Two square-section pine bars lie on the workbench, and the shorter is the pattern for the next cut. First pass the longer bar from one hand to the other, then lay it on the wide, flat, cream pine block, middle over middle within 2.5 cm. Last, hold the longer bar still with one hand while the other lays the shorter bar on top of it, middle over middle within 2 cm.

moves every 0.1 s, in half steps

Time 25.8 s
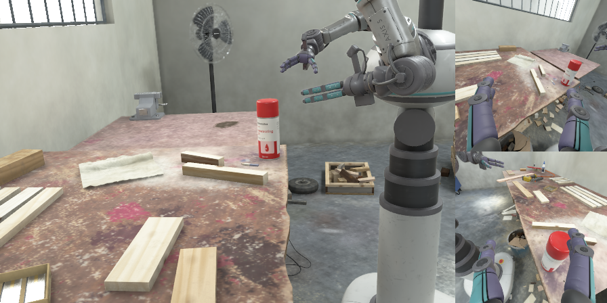C517 R548539577460539417408490539083t500450596i508549597m492549597e617504618 L541536460430521568569496572083t500550596i508451597m492451597e556480456

hold
R500504500 L500504500
R500518500e500518500 L500516500e500518500
R500534500e500534500 L500534500e500534500
R500546500e500544500 L500546500e499546496
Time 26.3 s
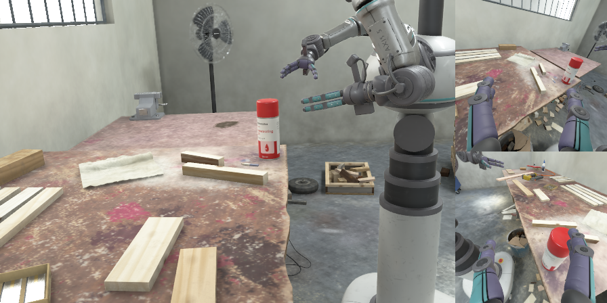C517 R548544577460539417408490539083t500450596i508549597m492549597e617508619 L541541460430521568569496572083t500550596i508451597m492451597e556483456

R500548500e498544501 L500550500e499546493
R500546500e500544500 L500546500e499546496
R500542500e500542500 L500542500e500542500
R500542500e500542500 L500542500e500542500
R502542499e500542500 L502542499e500542500
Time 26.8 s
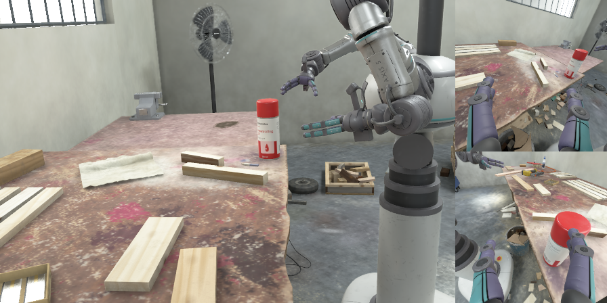C517 R548556577460539417408490539083t500450596i508549597m492549597e617520619 L541553460430521568569496572083t500550596i508451597m492451597e556495455

R502536499e502540499 L502536499e501540504
R500522500e503532497 L500522500e503530513
L500508500
hold
hold
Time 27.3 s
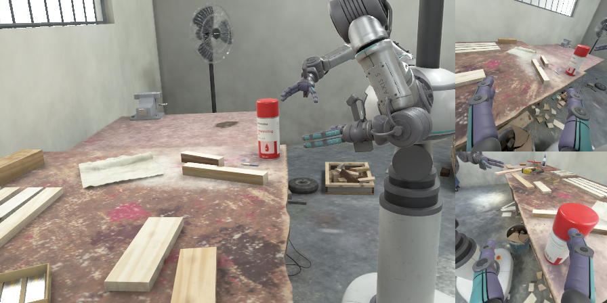C517 R548560576460539417408490539083t500450596i508549597m492549597e617526618 L541557460430521568569496572083t500550596i508451597m492451597e556501457

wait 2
Lt500501500i500499500m500499500
Lt500506497i500494497m500494497
Lt500514491i500485491m500485491
Lt500519486i500480486m500480486
Lt500517485i500482485m500482485
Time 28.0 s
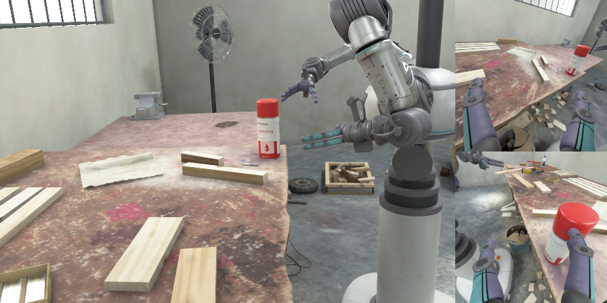C517 R548560576460539417408490539083t500450596i508549597m492549597e617526618 L541557460430521568569496572083t500562589i508438590m492438590e556501456

Li500489490m500489490
hold
Lt500503497
hold
L497500500500498500500t500498502i500502502m500502502
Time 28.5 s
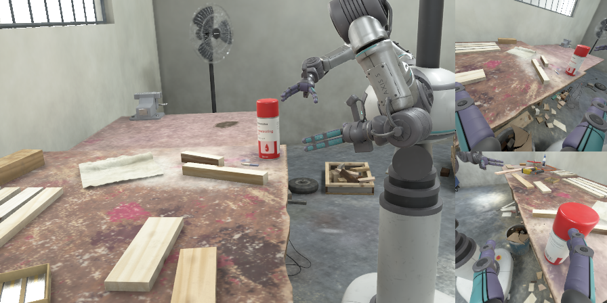C517 R548560576460539417408490539083t500450596i508549597m492549597e617526618 L541557460430521568569496572083t500572580i508427580m492427580e556501456

L486500496499494498500t500492507i500506505m500506505
L471502494497486497500t500490509i500509507m500509507
L450502491495474494500i500510508m500510508
L430504487492464491500i500505504m500505504
L413506486492456488500i500504503m500504503
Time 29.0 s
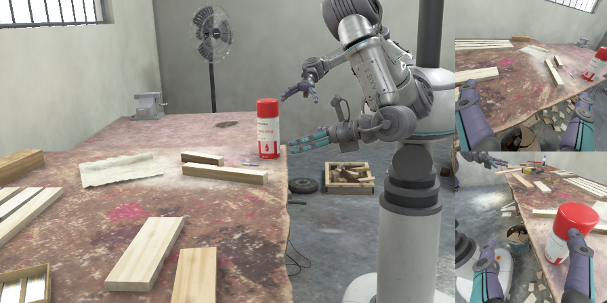C517 R548560576460539417408490539083t500450596i508549597m492549597e617526618 L531558458420526554555496583083t500562589i508438589m492438589e554501463

L403510487492450485500t500498501i500502501m500502501
L403512490492446485500t500497502i500504502m500504502
L404512491492444485500t500493504i500505503m500505503
L404514494494444484500t500499501i500501501m500501501
L406518500495442483500i500500501m500500501
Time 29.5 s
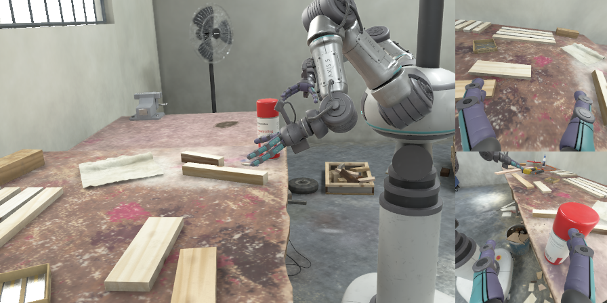C517 R548560576460539417408490539083t500450596i508549597m492549597e617526618 L505562454410541510510497599083t500557592i508442592m492442592e549502486

L412522503498442483500t500502499
L416524507501442483500e494528556
L419526510502444485500i500501500m500501500e491524532
L425528515504444483500e483530523
L429532520507442483500e473544524
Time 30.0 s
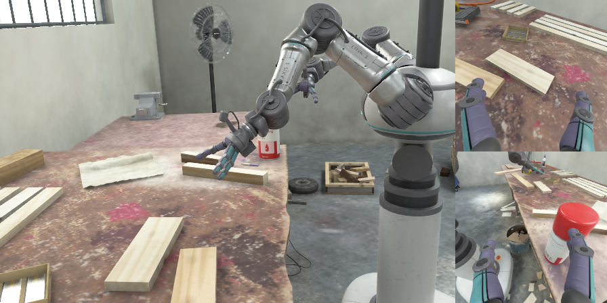C517 R548560576460539417408490539083t500450596i508549597m492549597e617526618 L484568455421553471464498593083t500559591i508442592m492442592e546510499

L432534523510442484500
L436538527510444484500
L441538530509446486500
L450536531511452488500
L462528526511460491500
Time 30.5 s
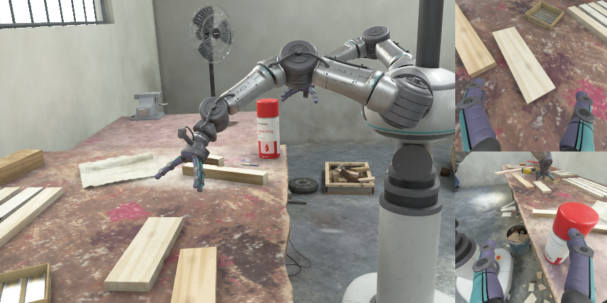C517 R548560577460539417408490539083t500450596i508549597m492549597e617526618 L468578461452567443423499564083t500559591i508442592m492442592e535529502

L473518518506472495500
L485510510503484497500
L494504505
hold
hold
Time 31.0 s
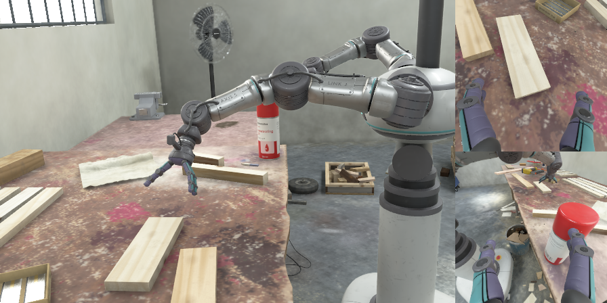C517 R548560577460539417408490539083t500450596i508549597m492549597e617526618 L463582465465571439413500549083t500559591i508442592m492442592e531538497

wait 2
L499504496
L496514493499500498500
L494528487
L490542482
L489550478
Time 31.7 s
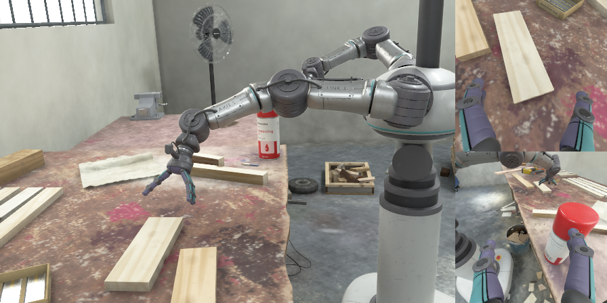C517 R548560577460539417408490539083t500450596i508549597m492549597e617526618 L462588462466571438413501549083t500559591i508442592m492442592e530543494

L487552477
L488544481
L492532485t500494503i500502501m500502501
L495520491t500491505i500505503m500505503
L499510496
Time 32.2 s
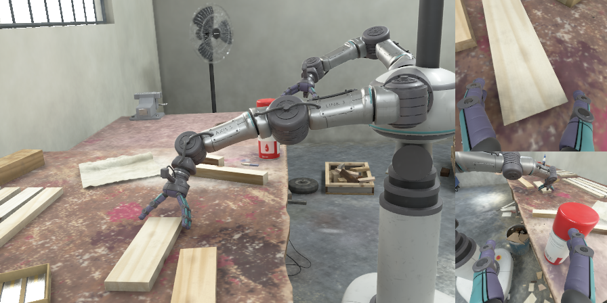C517 R548560577460539417408490539083t500450596i508549597m492549597e617526618 L459598458466571438413501549083t500555593i508444592m492444592e528556484

L499504498i500504503m500504503
L500500500t500497501i500504502m500504502
Li500505503m500505503
Lt500498500i500506502m500506502
Lt500498500i500505501m500505501
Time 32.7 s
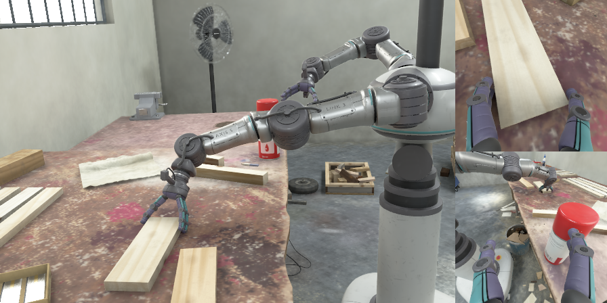C517 R548560577460539417408490539083t500450596i508549597m492549597e617526618 L459599457466571438413501549083t500549596i508450596m492450597e528557483

Li500505500m500505500
Li500500501m500505500
Li500500501m500505500
Lm500505500
L503500503500504500500t500490503i500509502m500507502
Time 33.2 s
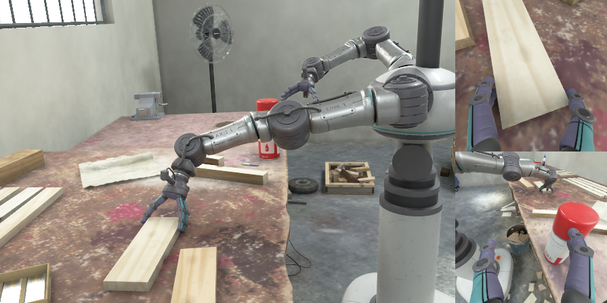C517 R548560576460539417408490539083t500450596i508549597m492549597e617526618 L459599457466571438413500549083t500548596i508452597m492457596e528557483

L508500506500510500500t500470503i500524504m500521503
L520500514500518500500t500453496i500537501m500535499
L531500520500524500500t500452492i500540499m500539496
L545500527500528500500i500540497m500541494
L555500532500528500500
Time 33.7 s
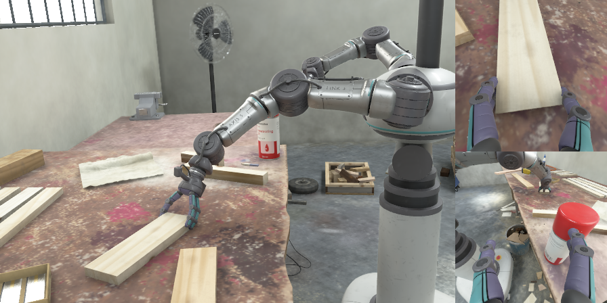C517 R548560576460539417408490539083t500450596i508549597m492549597e617526618 L466599463454571446424500565070t500539598i508456598m492458597e531542499

L562500534500526500500m500542494
L563500535499522498500
L563500535499520498500
L561500536500518500500
L561500536500516500500
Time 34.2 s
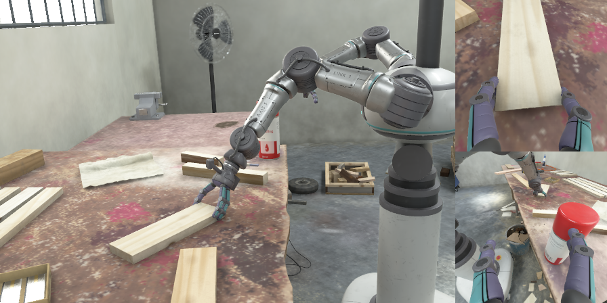C517 R548560576460539417408490539083t500450596i508549597m492549597e617526618 L482599474444571456438501579070t500539598i508457598m492458597e541531512

L561500536502516499500
L563500538502516499500e535472525
L561502539500514500500e530466513
L561500539500512500500e527462503
L563500538500512500500e526462499
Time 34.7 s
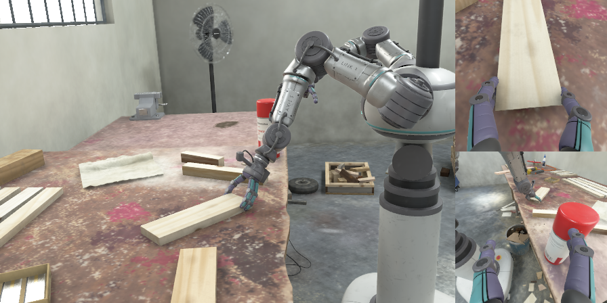C517 R548560577460539417408490539083t500450596i508549597m492549597e617526618 L498599484439571464449501586070t500539598i508457598m492458597e550523518

L564500539500514500500e524466497
L565500541500514500500e521468497
L560500538500512500500e519474497
L553500533502510499500t500468496i500530500m500533498e516480497
L538500525t500489501i500510502m500511502e511488498
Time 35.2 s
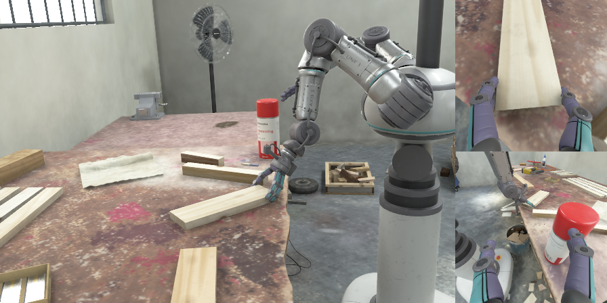C517 R548560577460539417408490539083t500450596i508549597m492549597e617526618 L514599495436571471459501591070t500539597i508457598m492458597e555516518

L525500516500504500500t500501500i500499500m500499500e506494500
Le503498500
L504500502i500499500
Lt500500501m500500501
L500498500t500502501i500498500m500498501
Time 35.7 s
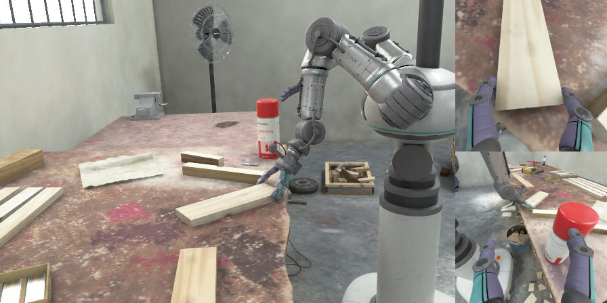C517 R548560577460539417408490539083t500450596i508549597m492549597e617526618 L516599496435571471460501592076t500542597i508454598m492455597e557515518

L500494500t500509499i500493497m500493499
L501486502t500513495i500489494m500490496e505484490
L505470503t500514493i500487492m500489494e511470482
L508458503e521460476
L507456505502506499500i500495497e523456472
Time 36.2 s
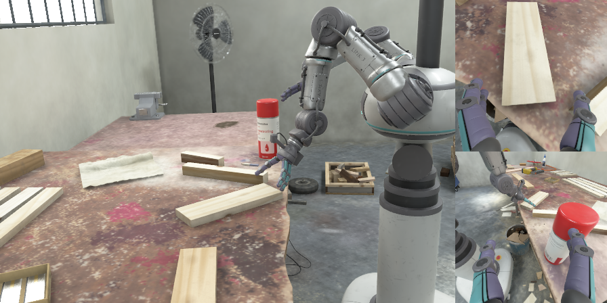C517 R548560577460539417408490539083t500450596i508549597m492549597e617526618 L517592497435571472461501592083t500558592i508440590m492443593e559509515

L504460510502514499500t500493503i500502502m500503502e515460463
L498474515500524497500t500486505i500507505m500508505e493466450
L490488519502534496500t500485504i500511506m500511504e476478446
L483496526502542496500t500492502i500512505m500512503e472488453
L479498534500546494500i500512503m500512501
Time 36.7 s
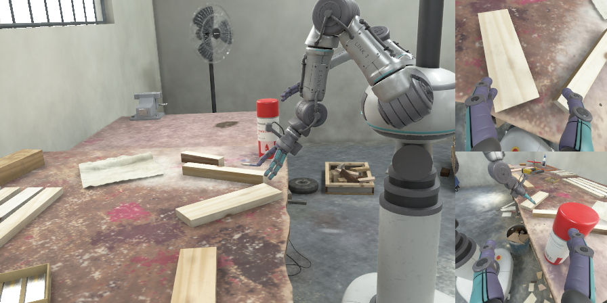C517 R548560576460539417408490539083t500450596i508549597m492549597e617526618 L515587502432573492488500599079t500544596i508451596m492455597e558502503

L476496540500548494500t500498500i500510501m500510500
L475492544500548494500t500495500i500510500m500510500
L473486551499548493500t500492500i500510500m500504500
L470480556499548493500t500492500i500510500m500504500
L471478555500544494500t500493500i500505500m500504500
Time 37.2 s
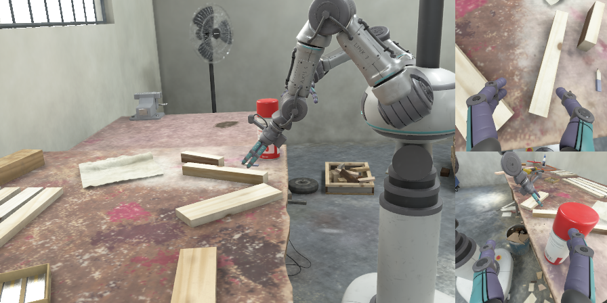C517 R548560577460539417408490539083t500450596i508549597m492549597e617526618 L507584516440577520532500595058t500535596i508467597m492466597e554501494

L476480548499536496500t500497500i500500499m500501500
L482484537499526498500t500493501i500509500m500510500
L489488523499516498500t500504500i500501500m500501500
L494494511502508499500t500501499i500501500
Lt500500499m500498500
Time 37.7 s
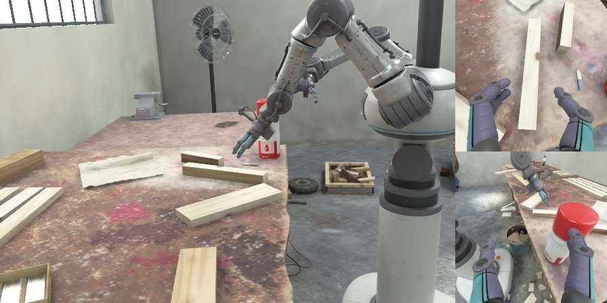C517 R548560577460539417408490539083t500450596i508549597m492549597e617526618 L503581523446578530548500588053t500534596i508470597m492470597e552501492

L501500502500500500500m500499500
hold
hold
L497506500
L493514504
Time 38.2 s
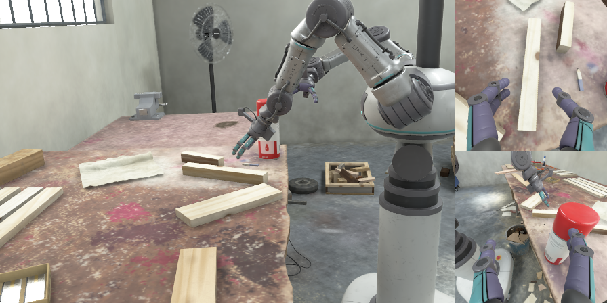C517 R548560577460539417408490539083t500450596i508549597m492549597e617526618 L503582523446578530548500588051t500532596i508469597m492469597e552502492

L487530506
L484546509
L480554510
L480554510t500499500i500502500m500501500
L484546509t500495500i500505500m500505500
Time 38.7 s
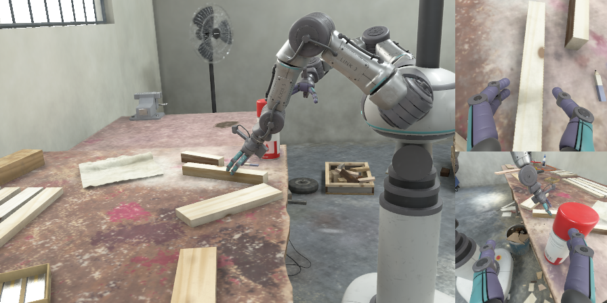C517 R548560577460539417408490539083t500450596i508549597m492549597e617526618 L498594526446578530548500588050t500531596i508470597m492470597e543511495

L488534508i500505500
L493520504i500505500m500505500
L497510503t500497500i500505500m500505500
L498504501t500495500i500505500m500505500
Li500505500m500505500
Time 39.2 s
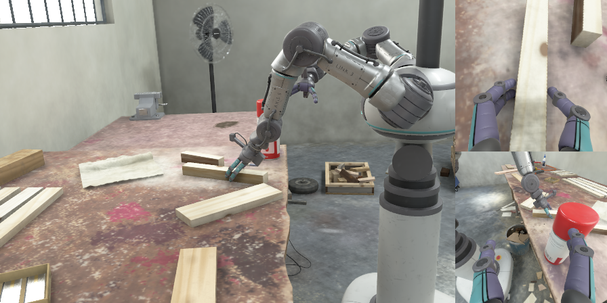C517 R548560577460539417408490539083t500450596i508549597m492549597e617526618 L497598527446578530548500588036t500525596i508477597m492477597e540516496

Lt500495500i500505500m500505500
Lt500495500i500505500m500505500
Lt500495500i500505500m500506500
Lt500499500i500501500m500501500
Lt500484495i500512497m500513496
Lt500470484i500523490m500524489
Rt500502500i500499500m500499500 L500498500t500463474i500530484m500531483
R500498494t500505500i500495500m500495500 L500492500
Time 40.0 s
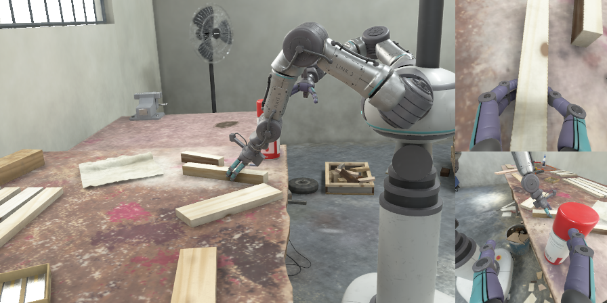C517 R548560577460539417408490539083t500451596i508549597m492549597e617526618 L497598527446578530548500588026t500519595i508482596m492482597e540516496

R501494489502500499500t500508500i500492500m500492500 L500482500i500531483m500531483
R500490479505498496500t500510500i500490500m500490500 L502468499499504498500
R499488469506498495500t500510500i500489500m500489500 L503456495499508498500
R495486461508498493500t500508500i500490500m500490500 L505448490500518500500
R494486454508498493500t500507500i500496500m500496500 L508450485501528502500
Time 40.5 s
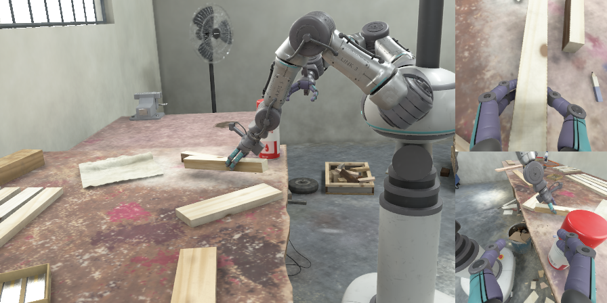C517 R548558570463544418408492537059t500464596i508535597m492535597e615521616 L497590526448579533554500584025t500519595i508482596m492482597e544509492

R490486453508498493500i500496500m500496500 L513458478501540502500
R486490451509498492500t500505501i500492500m500492500 L517466471500550500500
R483494451510498494500t500495500i500500499m500500499 L519470467500556500500
R479496449510498494500t500498499i500500499m500500499 L521474466500558500500
R476498449508498493500t500501499i500499500m500499500 L522476467500558500500
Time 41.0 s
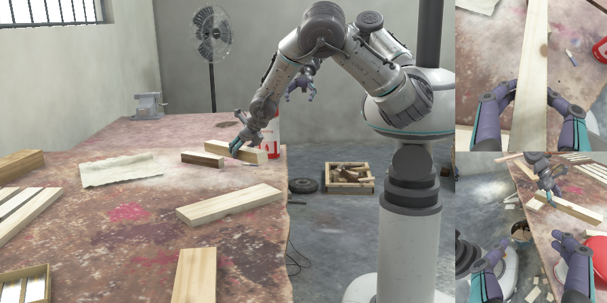C517 R544556557468553422407494535054t500465597i508530597m492530597e607513609 L502581519468579552585500552025t500519595i508482596m492482597e544508467

R472502450508500493500t500503499i500501500m500501500 L525476468500556500500
R468506448509498492500 L526476466500556500500
R464508447509498492500 L529476466502558499500
R461512447509498492500 L531478465502558499500
R461514449508498493500 L533480465500556500500
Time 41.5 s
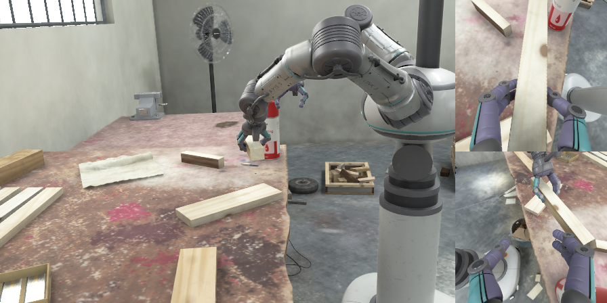C517 R535558543473562426406498533051t500468596i508531597m492531597e593509597 L510575510499579562600500502025t500519595i508482596m492482597e546516449

R462514454507498496500 L530482468500550500500e506524468
R466514461507500496500 L527484473500542500500e503522476
R475512471505500496500 L520490480500530500500
R486506481503500497500 L514494488499520498500
R492502491 L506496495
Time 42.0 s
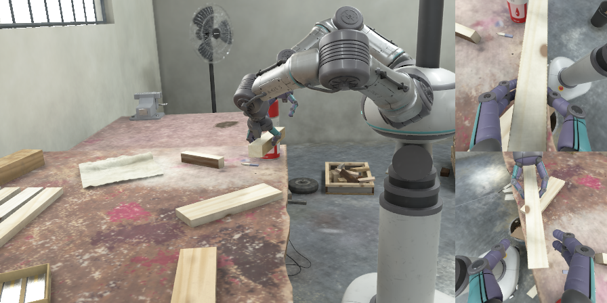C517 R528561534476566429405500532051t500468596i508531597m492531597e584510586 L517572504519579558595500468025t500519595i508482596m492482597e547520443

hold
hold
hold
hold
R500504497
R499512493498500501500
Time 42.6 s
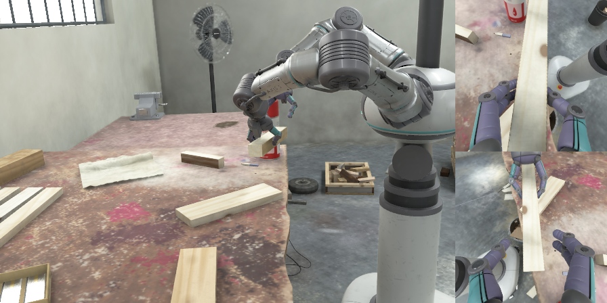C517 R527562533475566429405500533051t500468596i508531597m492531597e583510586 L517571504520579558595500468025t500519595i508482596m492482597e547520443

R497522487
R495530483497502500500
R494534478497502500500
R493534480498502501500t500501500i500498500m500498500
R493530483t500504500i500495500m500495500
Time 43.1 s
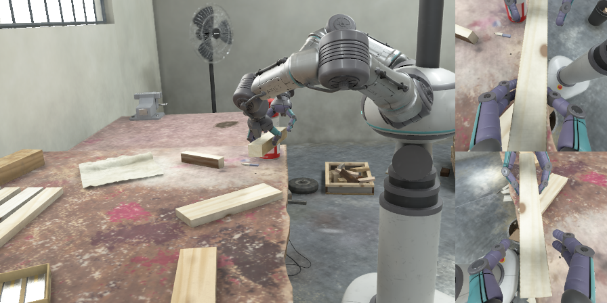C517 R526570528474565428406500534050t500469596i508530597m492530597e579515585 L517572504520579558595500468025t500519595i508482596m492482597e547520443

R495522486498500501500i500495500m500495500
R498514491t500504500i500495500m500495500
R499508496t500503500i500495500m500495500
Rt500505500i500495500m500495500
Rt500505500i500495500m500495500
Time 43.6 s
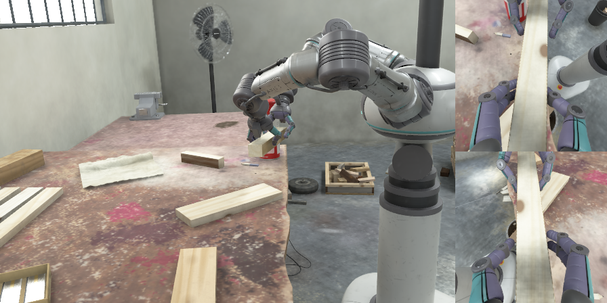C517 R525573526474564428406500534037t500475596i508523597m492523597e576518584 L517572504520579558595500468025t500519595i508482596m492482597e547520443

Rt500505500i500495500m500495500
Rt500505500i500495500m500495500
Rt500505500i500495500m500495500
Rt500501500i500499500m500499500
Rt500515495i500488497m500488497
Rt500529485i500477490m500477490
Rt500536474i500469483m500469483 Lt500471484i500525488m500525488
Rt500534476m500470484 Lt500489497i500509498m500509498
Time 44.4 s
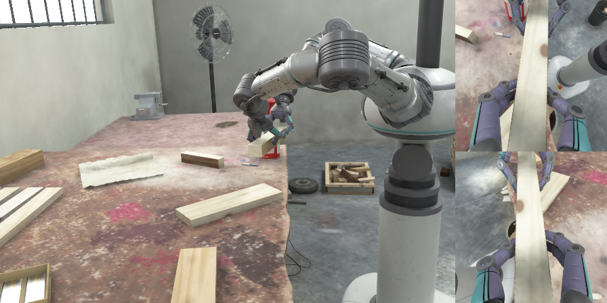C517 R525573526474564428406500534026t500482595i508519596m492518596e576518584 L517572504520579558595500467026t500519595i508482597m492482597e547520443

Rt500535475i500469483m500469483 Lt500501500i500500501m500500501
Rt500534476 Li500499500m500499500
hold
Lt500500499i500499499m500499499
Lt500502500i500498500m500498500
Lt500506500i500493500m500493500
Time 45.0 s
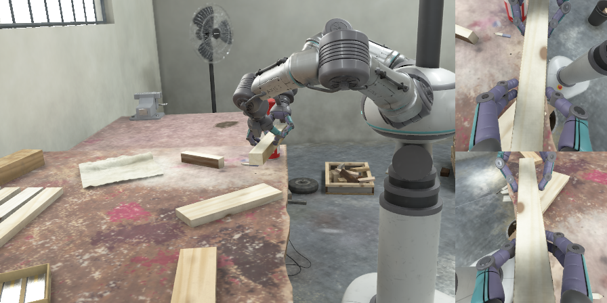C517 R525573526474564428406500534025t500482595i508519596m492518596e576518584 L517571504520579558595500468031t500522595i508479597m492479597e547520443

Lt500507501
L500492500t500505501
L500482497t500501501i500499500m500499500
L499468496t500502500i500497500m500497500
R502498499 L498456494t500501500i500498500m500498500
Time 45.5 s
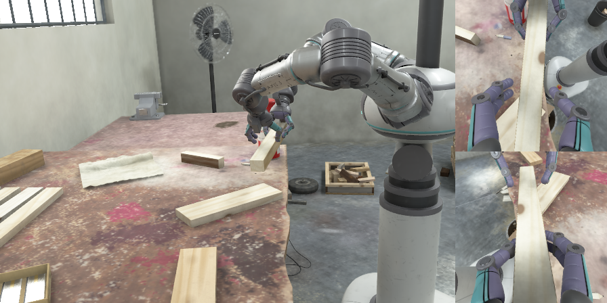C517 R525573526474565428406500534025t500482595i508519596m492518596e576518584 L517568503520579558595500468043t500528596i508473597m492473597e548519443

R502500490500504500500 L490454504500492500500
R503504482500506500500 L482462516500484500500
R503508468498512501500 L471482534500470500500
R504510454498518501500 L461502553498458501500
R501514443498522501500 L453516568498450501500
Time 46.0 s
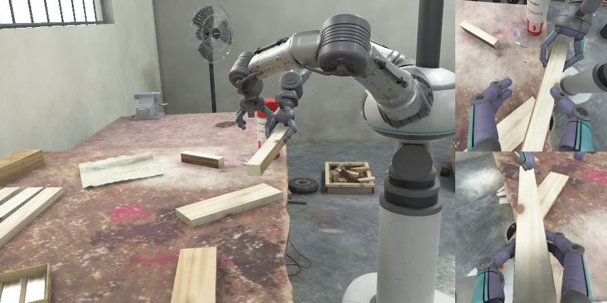C517 R526575520468564431409500542025t500482595i508519596m492518596e575517580 L510561510508579560599500488046t500529596i508472597m492472597e548514449

R497516439498524504500 L451524578498446501500
R488518438498524504500 L452530582498444501500
R482520441500526503500 L454532584500442500500
R474520446498526501500 L453534586500442500500
R468520451497524503500 L455534585498444501500
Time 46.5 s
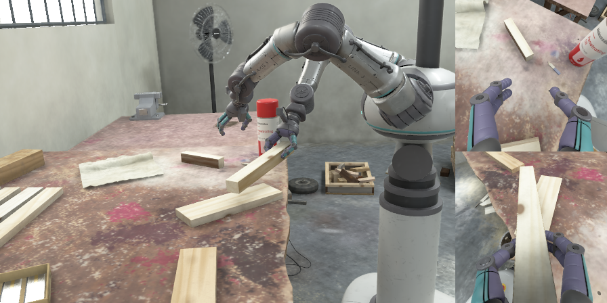C517 R522580504452563439421498561025t500482595i508519596m492518596e571520565 L496569531477580555592500538046t500529596i508472597m492472597e542509474

R466518461498522504500 L463530576498452501500
R467514468500518503500e490526455 L472526565500460500500
R466512471498516504500e483546483 L475524559500464500500
R464514471498518504500e474574501 L473526561499464498500
R459516472500518503500e474596504 L473528561499464498500
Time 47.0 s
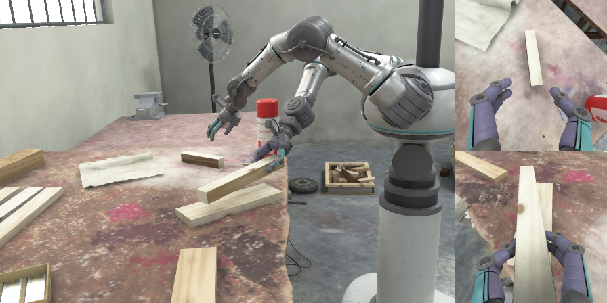C517 R512585495440561448433497574025t500482595i508519596m492518596e567531556 L487577548459581542571500570046t500529596i508472597m492472597e543514501

R466512479500514500500e481594503 L481520548500472500500
R475510490500510500500e491576502 L489512533500482500500
Re497542503 L495506515498490501500
hold
R500498500
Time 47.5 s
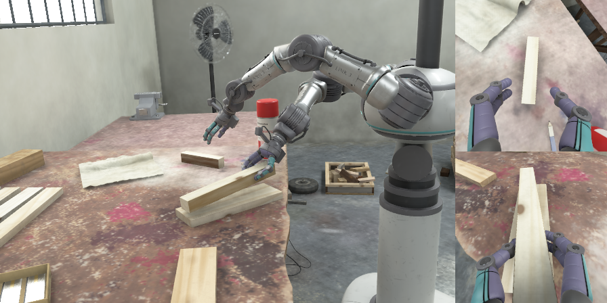C517 R507587492436561453439497579025t500482595i508519596m492518596e564547556 L484580556453581534559501580046t500529596i508472597m492472597e546522512

R500498500500500500500 L502498499
hold
hold
hold
hold
R502498499
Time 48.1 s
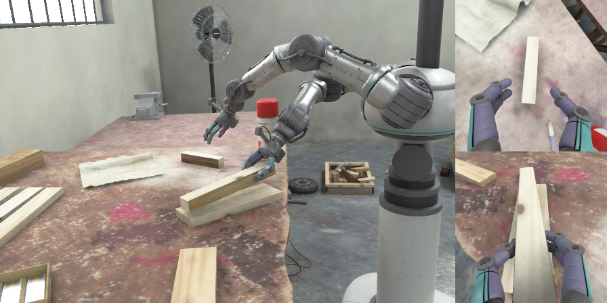C517 R507587492436561454439497579025t500482595i508519596m492518596e564547556 L484580556453581534560501580046t500529596i508472597m492472597e546522512

hold
hold
hold
R500500500500500503500 L498506501502500499500
R499504498497500505500 L495516504
R499510498495502507500 L491532505
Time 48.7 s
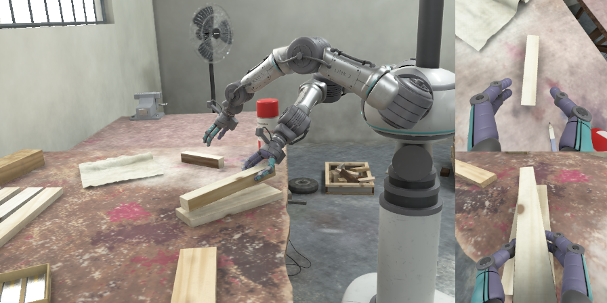C517 R507588491435559453440497580025t500482595i508519596m492518596e564547556 L483583556453581535560500580046t500529596i508472597m492472597e545523512

R500514500495502510500 L487546509
R500518500495502510500 L484556512
R500520500495502507500 L485556513t500498500i500502500m500502500
R500518500 L488546511t500495500i500505500m500505500
R500516500t500528485i500475489m500475490 L491534508
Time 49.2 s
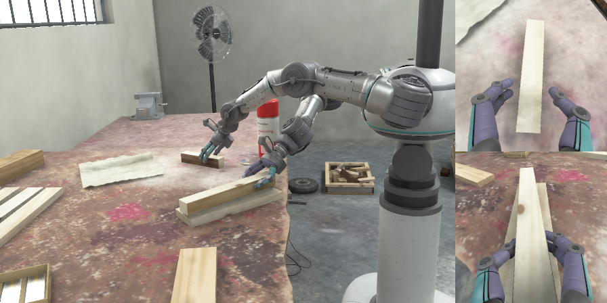C517 R507593491431554452441496581025t500482595i508519596m492518596e564553557 L479596559453581535560500580041t500526596i508474597m492474597e541537515

R500512500t500511497i500491498m500491498 L494520505t500495500i500505500m500505500
Rt500499500i500501500m500500501 L497510503t500495500i500505500m500505500
R502502499m500501500 L498504501t500495500i500505500m500505500
Lt500495500i500505500m500505500
Rt500500499i500500499 Lt500494500i500505500m500505500
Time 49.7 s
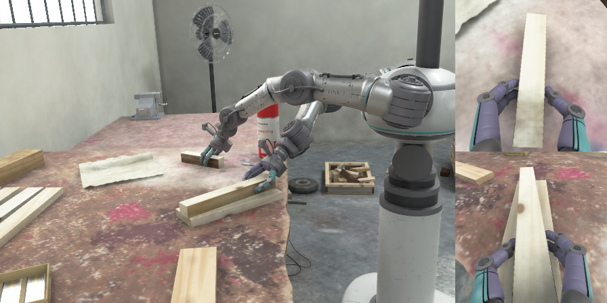C517 R507594491431554452441496581030t500479595i508521597m492521597e565554557 L478598560453581535560500580027t500519596i508481597m492481597e540542515

Rt500498500i500502500m500502500 Lt500494500i500505500m500506500
Rt500493500i500507500m500507500 Lt500498500i500506500m500506500
Rt500489501i500509500m500510500 Lt500491497i500507498m500507498
R504498505t500492501i500507500m500508500 Lt500475487i500518492m500518492
R509498508m500504500 Lt500465474i500527485m500527485
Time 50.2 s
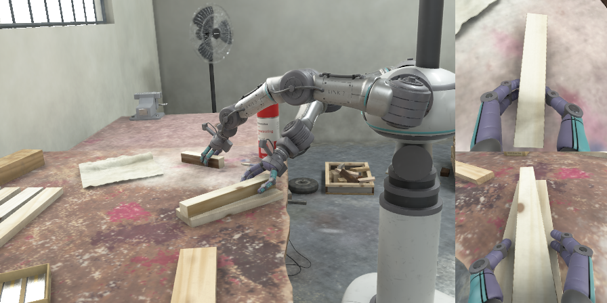C517 R507594492431554452441496581048t500470596i508529597m492529597e565554557 L478598560453581535559500580021t500517596i508484597m492484597e540542515

R516498512499500498500 Lt500464471i500529483m500529483
R523498517496498498500 Li500530483m500530483
R526500520496498498500 Lt500466473
R524500519497498497500
R520500514499498498500
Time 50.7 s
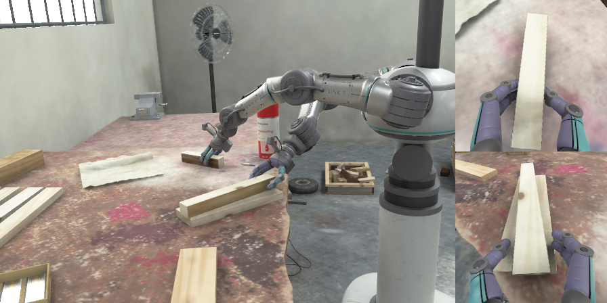C517 R513594496433554450440499580049t500469596i508530597m492530597e564554565 L478598560453581535560500580020t500515595i508484597m492484597e540542515

R514498509
hold
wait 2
R502500499t500504500i500496500m500497500
R502500499499500498500t500506500i500495500m500495500
Ri500495500
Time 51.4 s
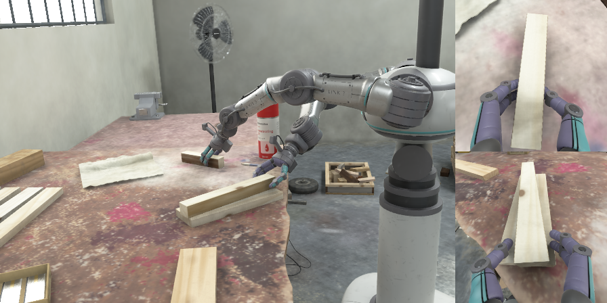C517 R514594497433554449439500580042t500473596i508526597m492527597e564554567 L478598560453581535560500580020t500515595i508484597m492484597e540542515

R502500499t500505500i500495500m500495500
Rt500505500i500495500m500495500
R502500499t500505500i500495500m500495500
Rt500511498i500492499m500492499 L500492500
Rt500501500i500499500m500499500 L502482499
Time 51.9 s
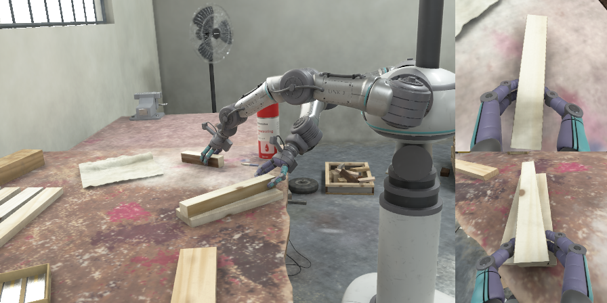C517 R514594497433554449440500580030t500480596i508521597m492521597e564555567 L478598560453581535560500580020t500515595i508484597m492484597e540541515

Ri500499500m500499500 L502468493500504500500
L501458486500508500500
L502458466500516500500
Rt500501500 L505462442500526500500
L509470423501538502500
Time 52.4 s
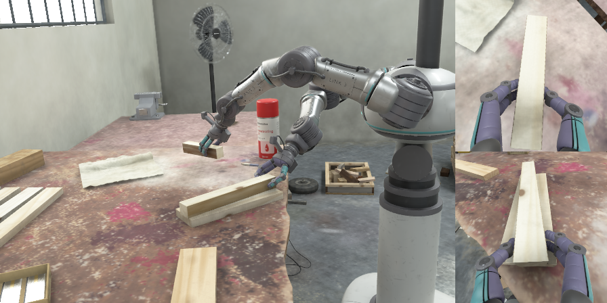C517 R515594497433554449439500580031t500478596i508521597m492521597e564555567 L480588550459581542571500570020t500515595i508484597m492484597e538529507

L512478407501548502500
Rt500502500 L512484402501554502500
L512486399501554502500
L512488396500554500500
L512488396500552500500
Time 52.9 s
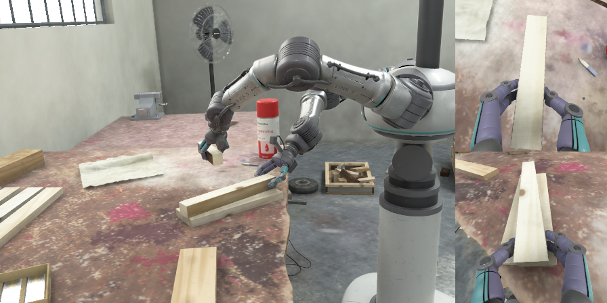C517 R515594497433554449440500580030t500479596i508521597m492521597e564555567 L483584527480580556594500534020t500515595i508484597m492484597e533524475

Rt500502499i500498500 L511490397501552502500
L511490397501554502500
Rm500498500 L511492397500554500500
L511492397500552500500
L512492399500552500500
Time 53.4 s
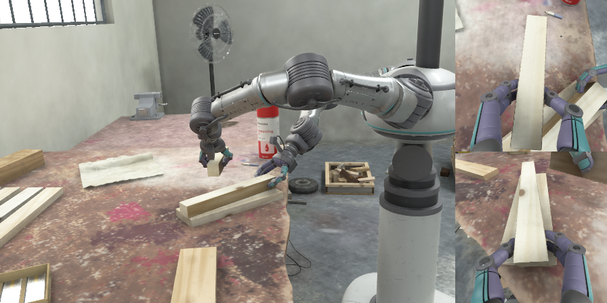C517 R515594497433554449440500580030t500479596i508520597m492520597e564555567 L488582497510580560598501482020t500515595i508484597m492484597e534531457

Ri500498500 L512492402500552500500
L511494410500548500500t500466475i500531482m500531482
Rm500498499 L510494424501542502500
L509496447500530500500
Rt500503500 L506498468500518500500
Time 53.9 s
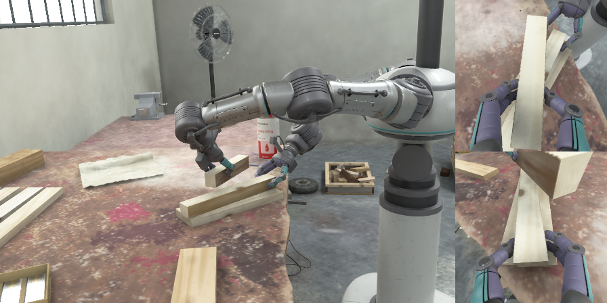C517 R515594497433554449440500580030t500479596i508520597m492520597e564555567 L491580477530580552586502448020t500515595i508484597m492484597e533537456

L502498485500510500500
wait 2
Rm500498500
Ri500498499
L500502500
L502506499503498500500
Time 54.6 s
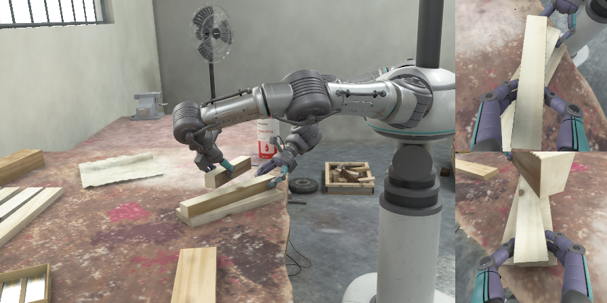C517 R515594497433554449440500580030t500479596i508520597m492520597e564555567 L491580476532580552584502446020t500515595i508484597m492484597e532538457

Ri500497500 L502510499
L502514499501498502500
L502518499501498502500
Rt500503499 L502520499
Rm500497500 L500518500
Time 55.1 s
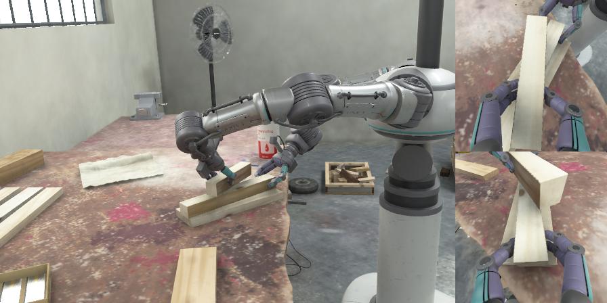C517 R515594497433554449440500580030t500479596i508520597m492520597e564555567 L491585476530579554585503447020t500515595i508484597m492484597e533540455

L500514500t500472483i500525488m500525488
L500510500t500489496i500509497m500509497
Lt500501500i500500501m500500501
Ri500498499 L500502500i500499500m500499500
Rt500504499
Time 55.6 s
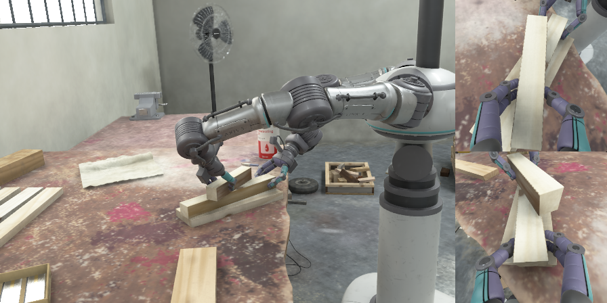C517 R515594497433554449440500580029t500479596i508520597m492520597e564555567 L491587476530579554585503447024t500518596i508482597m492482597e532541456

Lt500500499i500500499m500500499
Lt500502500i500498500m500498500
Rm500498499 Lt500507500i500493500m500493500
Lt500511501i500490500m500490500
Rt500504500 Lt500511501i500490500m500490500
Rt500501500i500499500m500500499 Lt500507500
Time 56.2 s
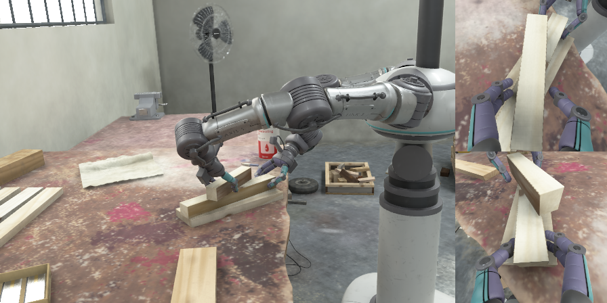C517 R515594497433554449440500580029t500479596i508520597m492520597e564555567 L491587476530579553585503447043t500528596i508473597m492473597e532541456

Rt500497500i500504500m500504500 L500492500
Rt500492500i500509500m500509500 L499484498
Rt500487500i500513500m500512500 L499470496t500504500i500496500m500496500
Ri500510500 L499456496t500507500i500493500m500493500
Rt500494500m500506500 L497450497500494500500t500510500i500490500m500490500
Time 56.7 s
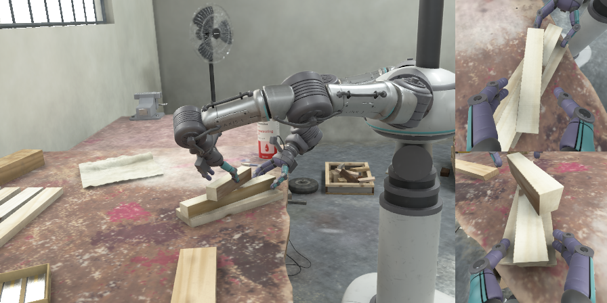C517 R515594497433554449440500580051t500468596i508531597m492531597e564555567 L491581475530579554585503447055t500534596i508467597m492467597e533539456

L497450500500486500500t500501500i500499500m500499500
L500458506498474501500t500501500i500499500m500499500
Rt500499500i500501500 L501470513498462501500t500503500i500497500m500497500e531468454
R504494502t500496500i500504500m500504500 L503480519497450500500t500508500i500492500m500492500e537472446
R505486503t500493500i500507500m500507500 L506486522497444500500t500510500i500490500m500490500
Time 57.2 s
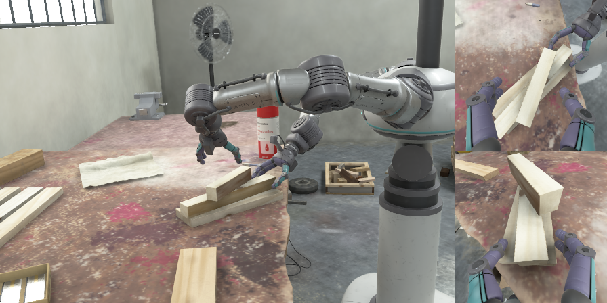C517 R515593497433554449439500580059t500464596i508535597m492535597e564554567 L490572478511580559597503478073t500542596i508458597m492458597e539531447

R509474508 L509490522496440501500t500509500i500491500m500491500
R514464509t500496500 L510494523496438498500t500506500
R518454514e503472527 L511496522496438498500
R521450521t500500499i500499500m500499500 L514496522496440498500m500499500
R526452533t500497500i500503500m500503500 L516498521497440497500
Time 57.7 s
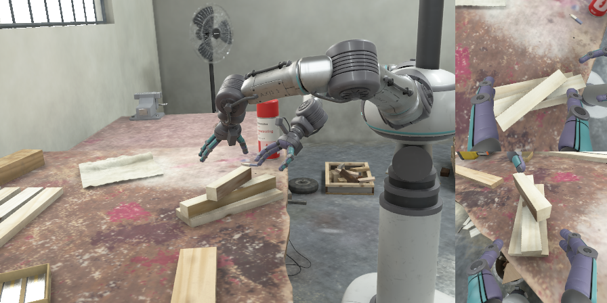C517 R519583501433554449440500580068t500460596i508539597m492539597e565548573 L492570484480582553595502532083t500550596i508451597m492451597e550524438

R530456543t500493500i500507500m500507500 L516498521497438497500
R532462554t500491500i500510500m500510500 L519500521497438497500
R534464563t500493500i500507500m500507500 L520502520499438498500
R533470562 L522504518499438498500
R529476554 L523506517497438497500
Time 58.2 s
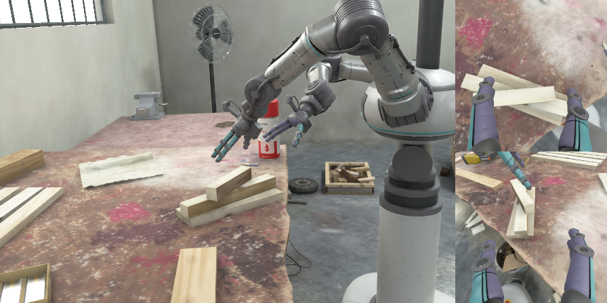C517 R527573516433554449440500580083t500450596i508550597m492550597e570539589 L497571489457584533562502578083t500550596i508451597m492450597e556506450

R522484540 L526508517499438496500
R514490525 L526508517499440496500
R506494510 L527510516500440497500
L530512516500440497500
R500500500 L532514515499438496500
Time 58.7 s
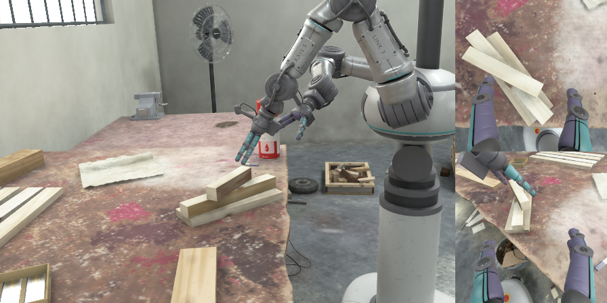C517 R530571521433554449440500580083t500450596i508549597m492549597e574536594 L504574493449586505511501599083t500550596i508451597m492450597e561495482

L533516513500438494500
L535516512502440496500
L536518511502442496500
L536518511500446497500
L532516509502452499500e521520557
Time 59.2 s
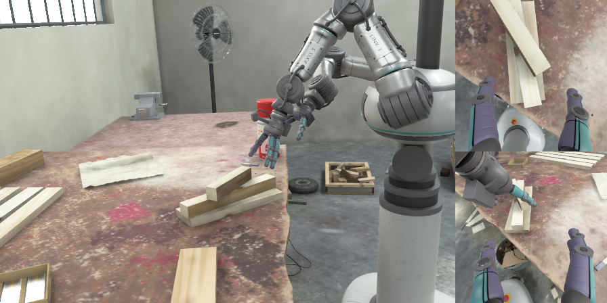C517 R530571521433554449440500580083t500450596i508549597m492549597e574536594 L514579495456587480459500591083t500550596i508451597m492450597e568499507

Re500508503 L522512507502466499500e510512529
L514508504502478499500e501504510
Le500502503
L503500500500496500500
hold
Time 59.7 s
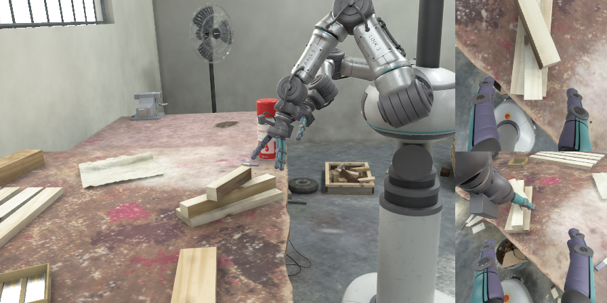C517 R530571521433554449440500580083t500450596i508549597m492549597e574537595 L516581496460588474446500584083t500550596i508451597m492450597e570501511

hold
L497506497502502499500
L496514495
L493530492
L491544492500502500500
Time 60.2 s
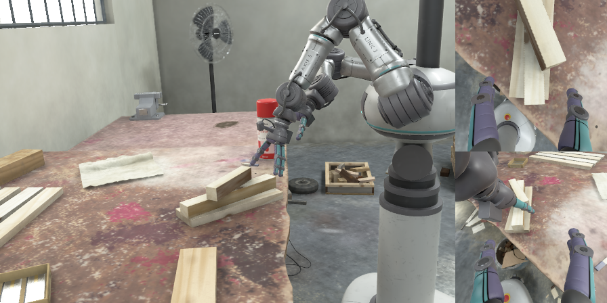C517 R530571521433554449440500580083t500450596i508549597m492549597e574537595 L515585495460588475447500585083t500550596i508451597m492450597e567502511

L486556491
L486560491
L488550492
L490536495
L493524495
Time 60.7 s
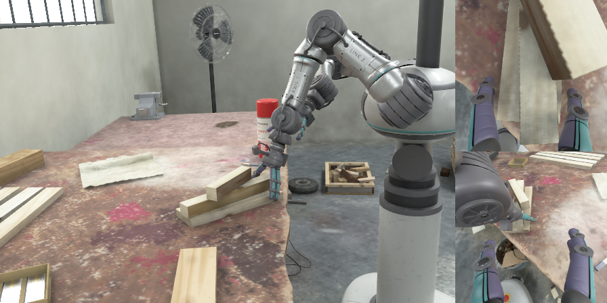C517 R530571521433554449440500580083t500450596i508549597m492549597e574537595 L512598493460588476448500585083t500550596i508451597m492450597e556511514

L497514497
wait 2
Lt500498500i500501500m500502500
Lt500495500i500505500m500505500
hold
Lt500496499i500503499m500503499
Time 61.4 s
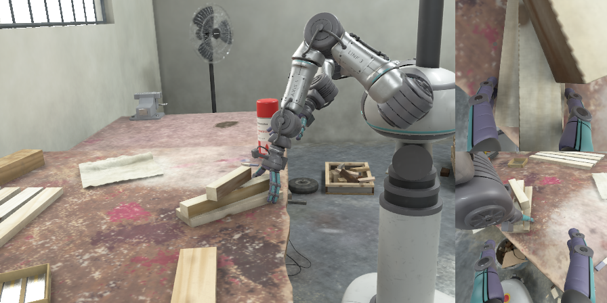C517 R530571521433554449440500580083t500450596i508549597m492549597e574537595 L512599493460588476448500585078t500545596i508456598m492455597e554513514

Lt500496499i500503499m500503499
Lt500497500i500500499m500501500
Lt500488503i500509502m500509502
Lt500472501i500521502m500522502
Lt500459493i500533498m500534498
Lt500459492
L499500498i500532497
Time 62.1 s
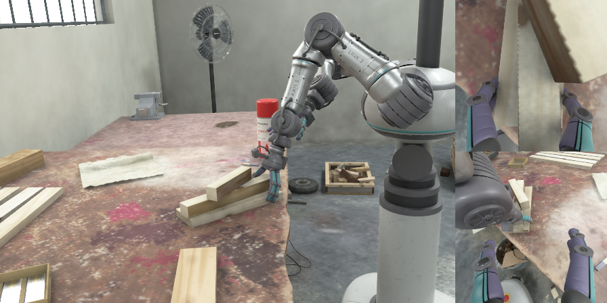C517 R530571521433554449440500580083t500450596i508549597m492549597e574537595 L512599493460588476448500585069t500540597i508459598m492459598e555513514

L493500495500498500500t500464493i500530498m500530498
L485500492500496500500t500470497i500525500m500525500
L474500486500490500500t500477499i500519501m500519501
L462500481500486500500t500484500i500514501m500514501
L453500474500484500500t500489501i500509501m500510501
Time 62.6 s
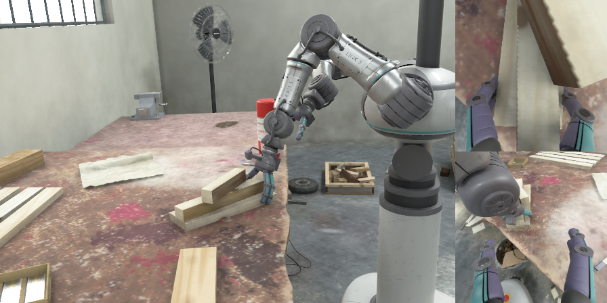C517 R530571521433554449440500580083t500450596i508549597m492549597e574537595 L507599490462588473443500582070t500540597i508459597m492459597e551514512

L447500470500482500500t500493501i500507501m500507501
L444500467500480500500t500495501i500505501m500505501
L446500465500480500500t500495501i500504501m500504501
L447500464500480500500t500491501i500507501m500507501
L449500463501480502500t500485501i500511501m500512501
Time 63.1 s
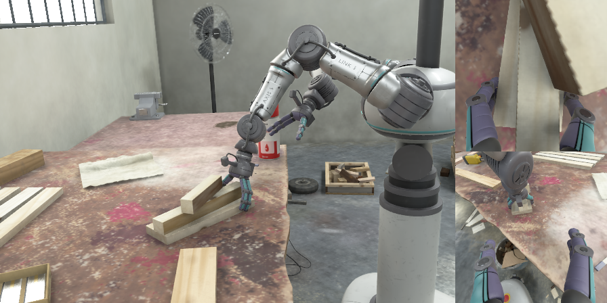C517 R530571521433554449440500580083t500450596i508549597m492549597e574537595 L493599481467588467429500571071t500542596i508459597m492458597e542520506

L449498463501480502500t500481501i500514501m500515501
L450500461500480500500t500481501
L452500460500480500500
L453500459498480501500t500484501i500512501m500513501
L453500456498480501500t500486501i500510501m500511501
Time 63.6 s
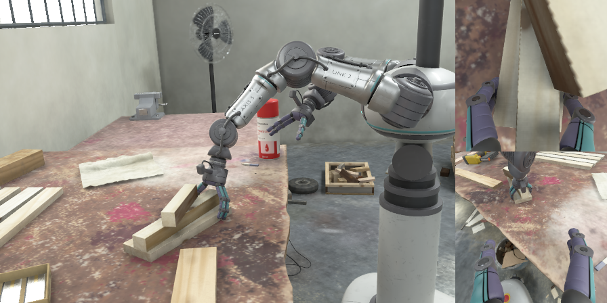C517 R530571521433554449440500580083t500450596i508549597m492549597e574537595 L481599471473589462418500558070t500541596i508460597m492459597e534528498

L456498456500480500500t500488501i500509501m500510501
L456500456501480502500t500489501i500507501m500509501
L458500455501480502500t500490501m500508501
L461500459500482500500t500491501i500506501m500508501
L467500462500486500500t500493501i500505501m500506501
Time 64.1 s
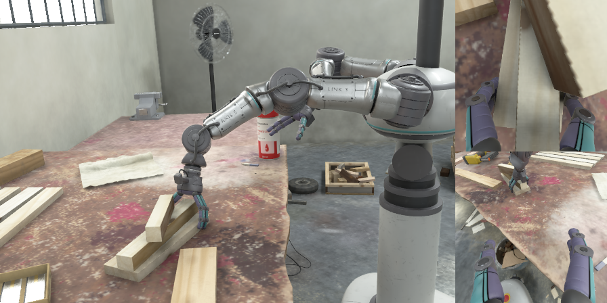C517 R530571521433554449440500580083t500450596i508549597m492549597e574537595 L470599459481589458409500542071t500541596i508459597m492459597e528542486

L475500474500490500500t500498500i500502500m500502500
L485498483498492501500t500501500i500499500m500499500
L493498492
Lt500501500i500499500m500499500
hold
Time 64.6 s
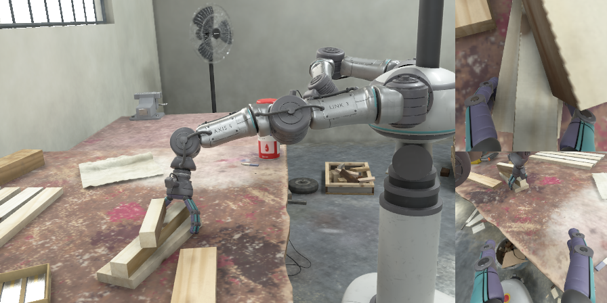C517 R530571521433554449440500580083t500450596i508549597m492549597e574537595 L466599454484588456406500535074t500543596i508457597m492457596e528553477

Lt500503500i500497500m500498500
L502494506t500507500i500494500m500494500
L504488510i500494500
L507476520i500497500
L510468526
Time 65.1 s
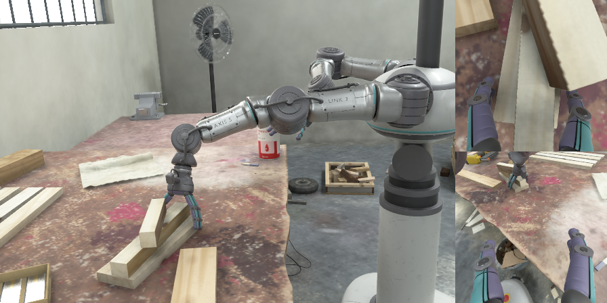C517 R530571521433554449440500580083t500450596i508549597m492549597e574537595 L466597456483588456406500535083t500550596i508451597m492450596e528547481

L511458528
L511450525
L506446519
L503446513
L502450509
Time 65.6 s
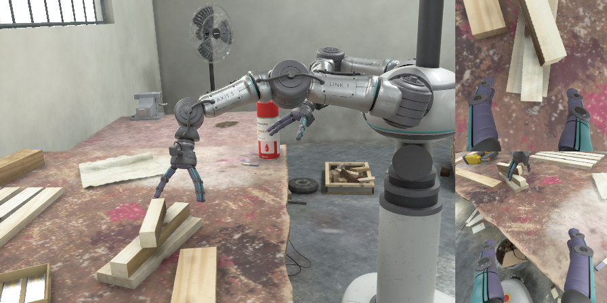C517 R530571521433554449440500580083t500450596i508549597m492549597e574537595 L468584462483588456406500535083t500550596i508451597m492450596e530535488

L502454506
L501466504
L500480503
L500490500
L500496500
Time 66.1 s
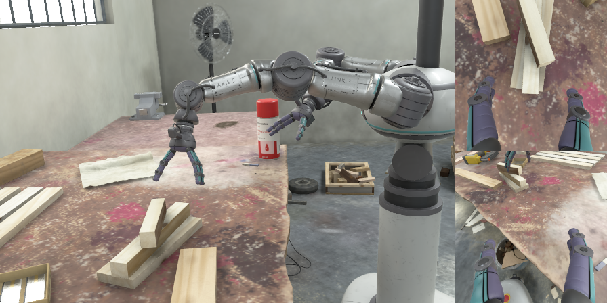C517 R530571521433554449440500580083t500450596i508549597m492549597e574537595 L468576463483588456406500535083t500550596i508451597m492450596e530532488

hold
hold
hold
hold
hold
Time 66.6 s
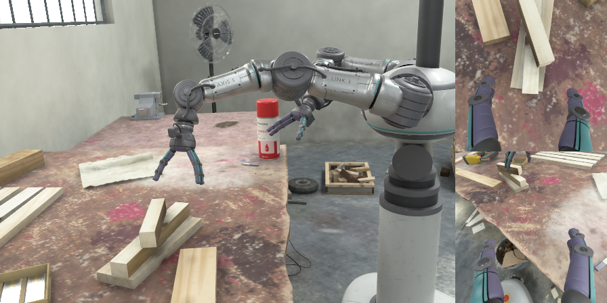C517 R530571521433554449440500580083t500450596i508549597m492549597e574537595 L468576463483588456406500535083t500550596i508451597m492450596e530532488

hold
hold
hold
hold
hold
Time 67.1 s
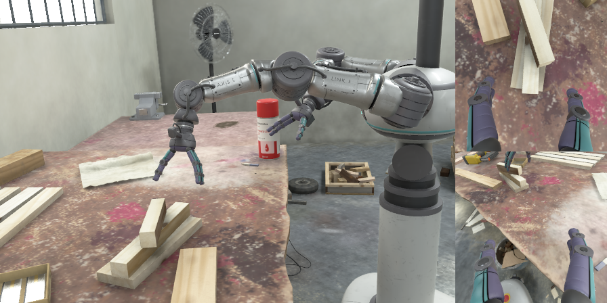C517 R530571521433554449440500580083t500450596i508549597m492549597e574537595 L468576463483588456406500535083t500550596i508451597m492450596e530532488

done
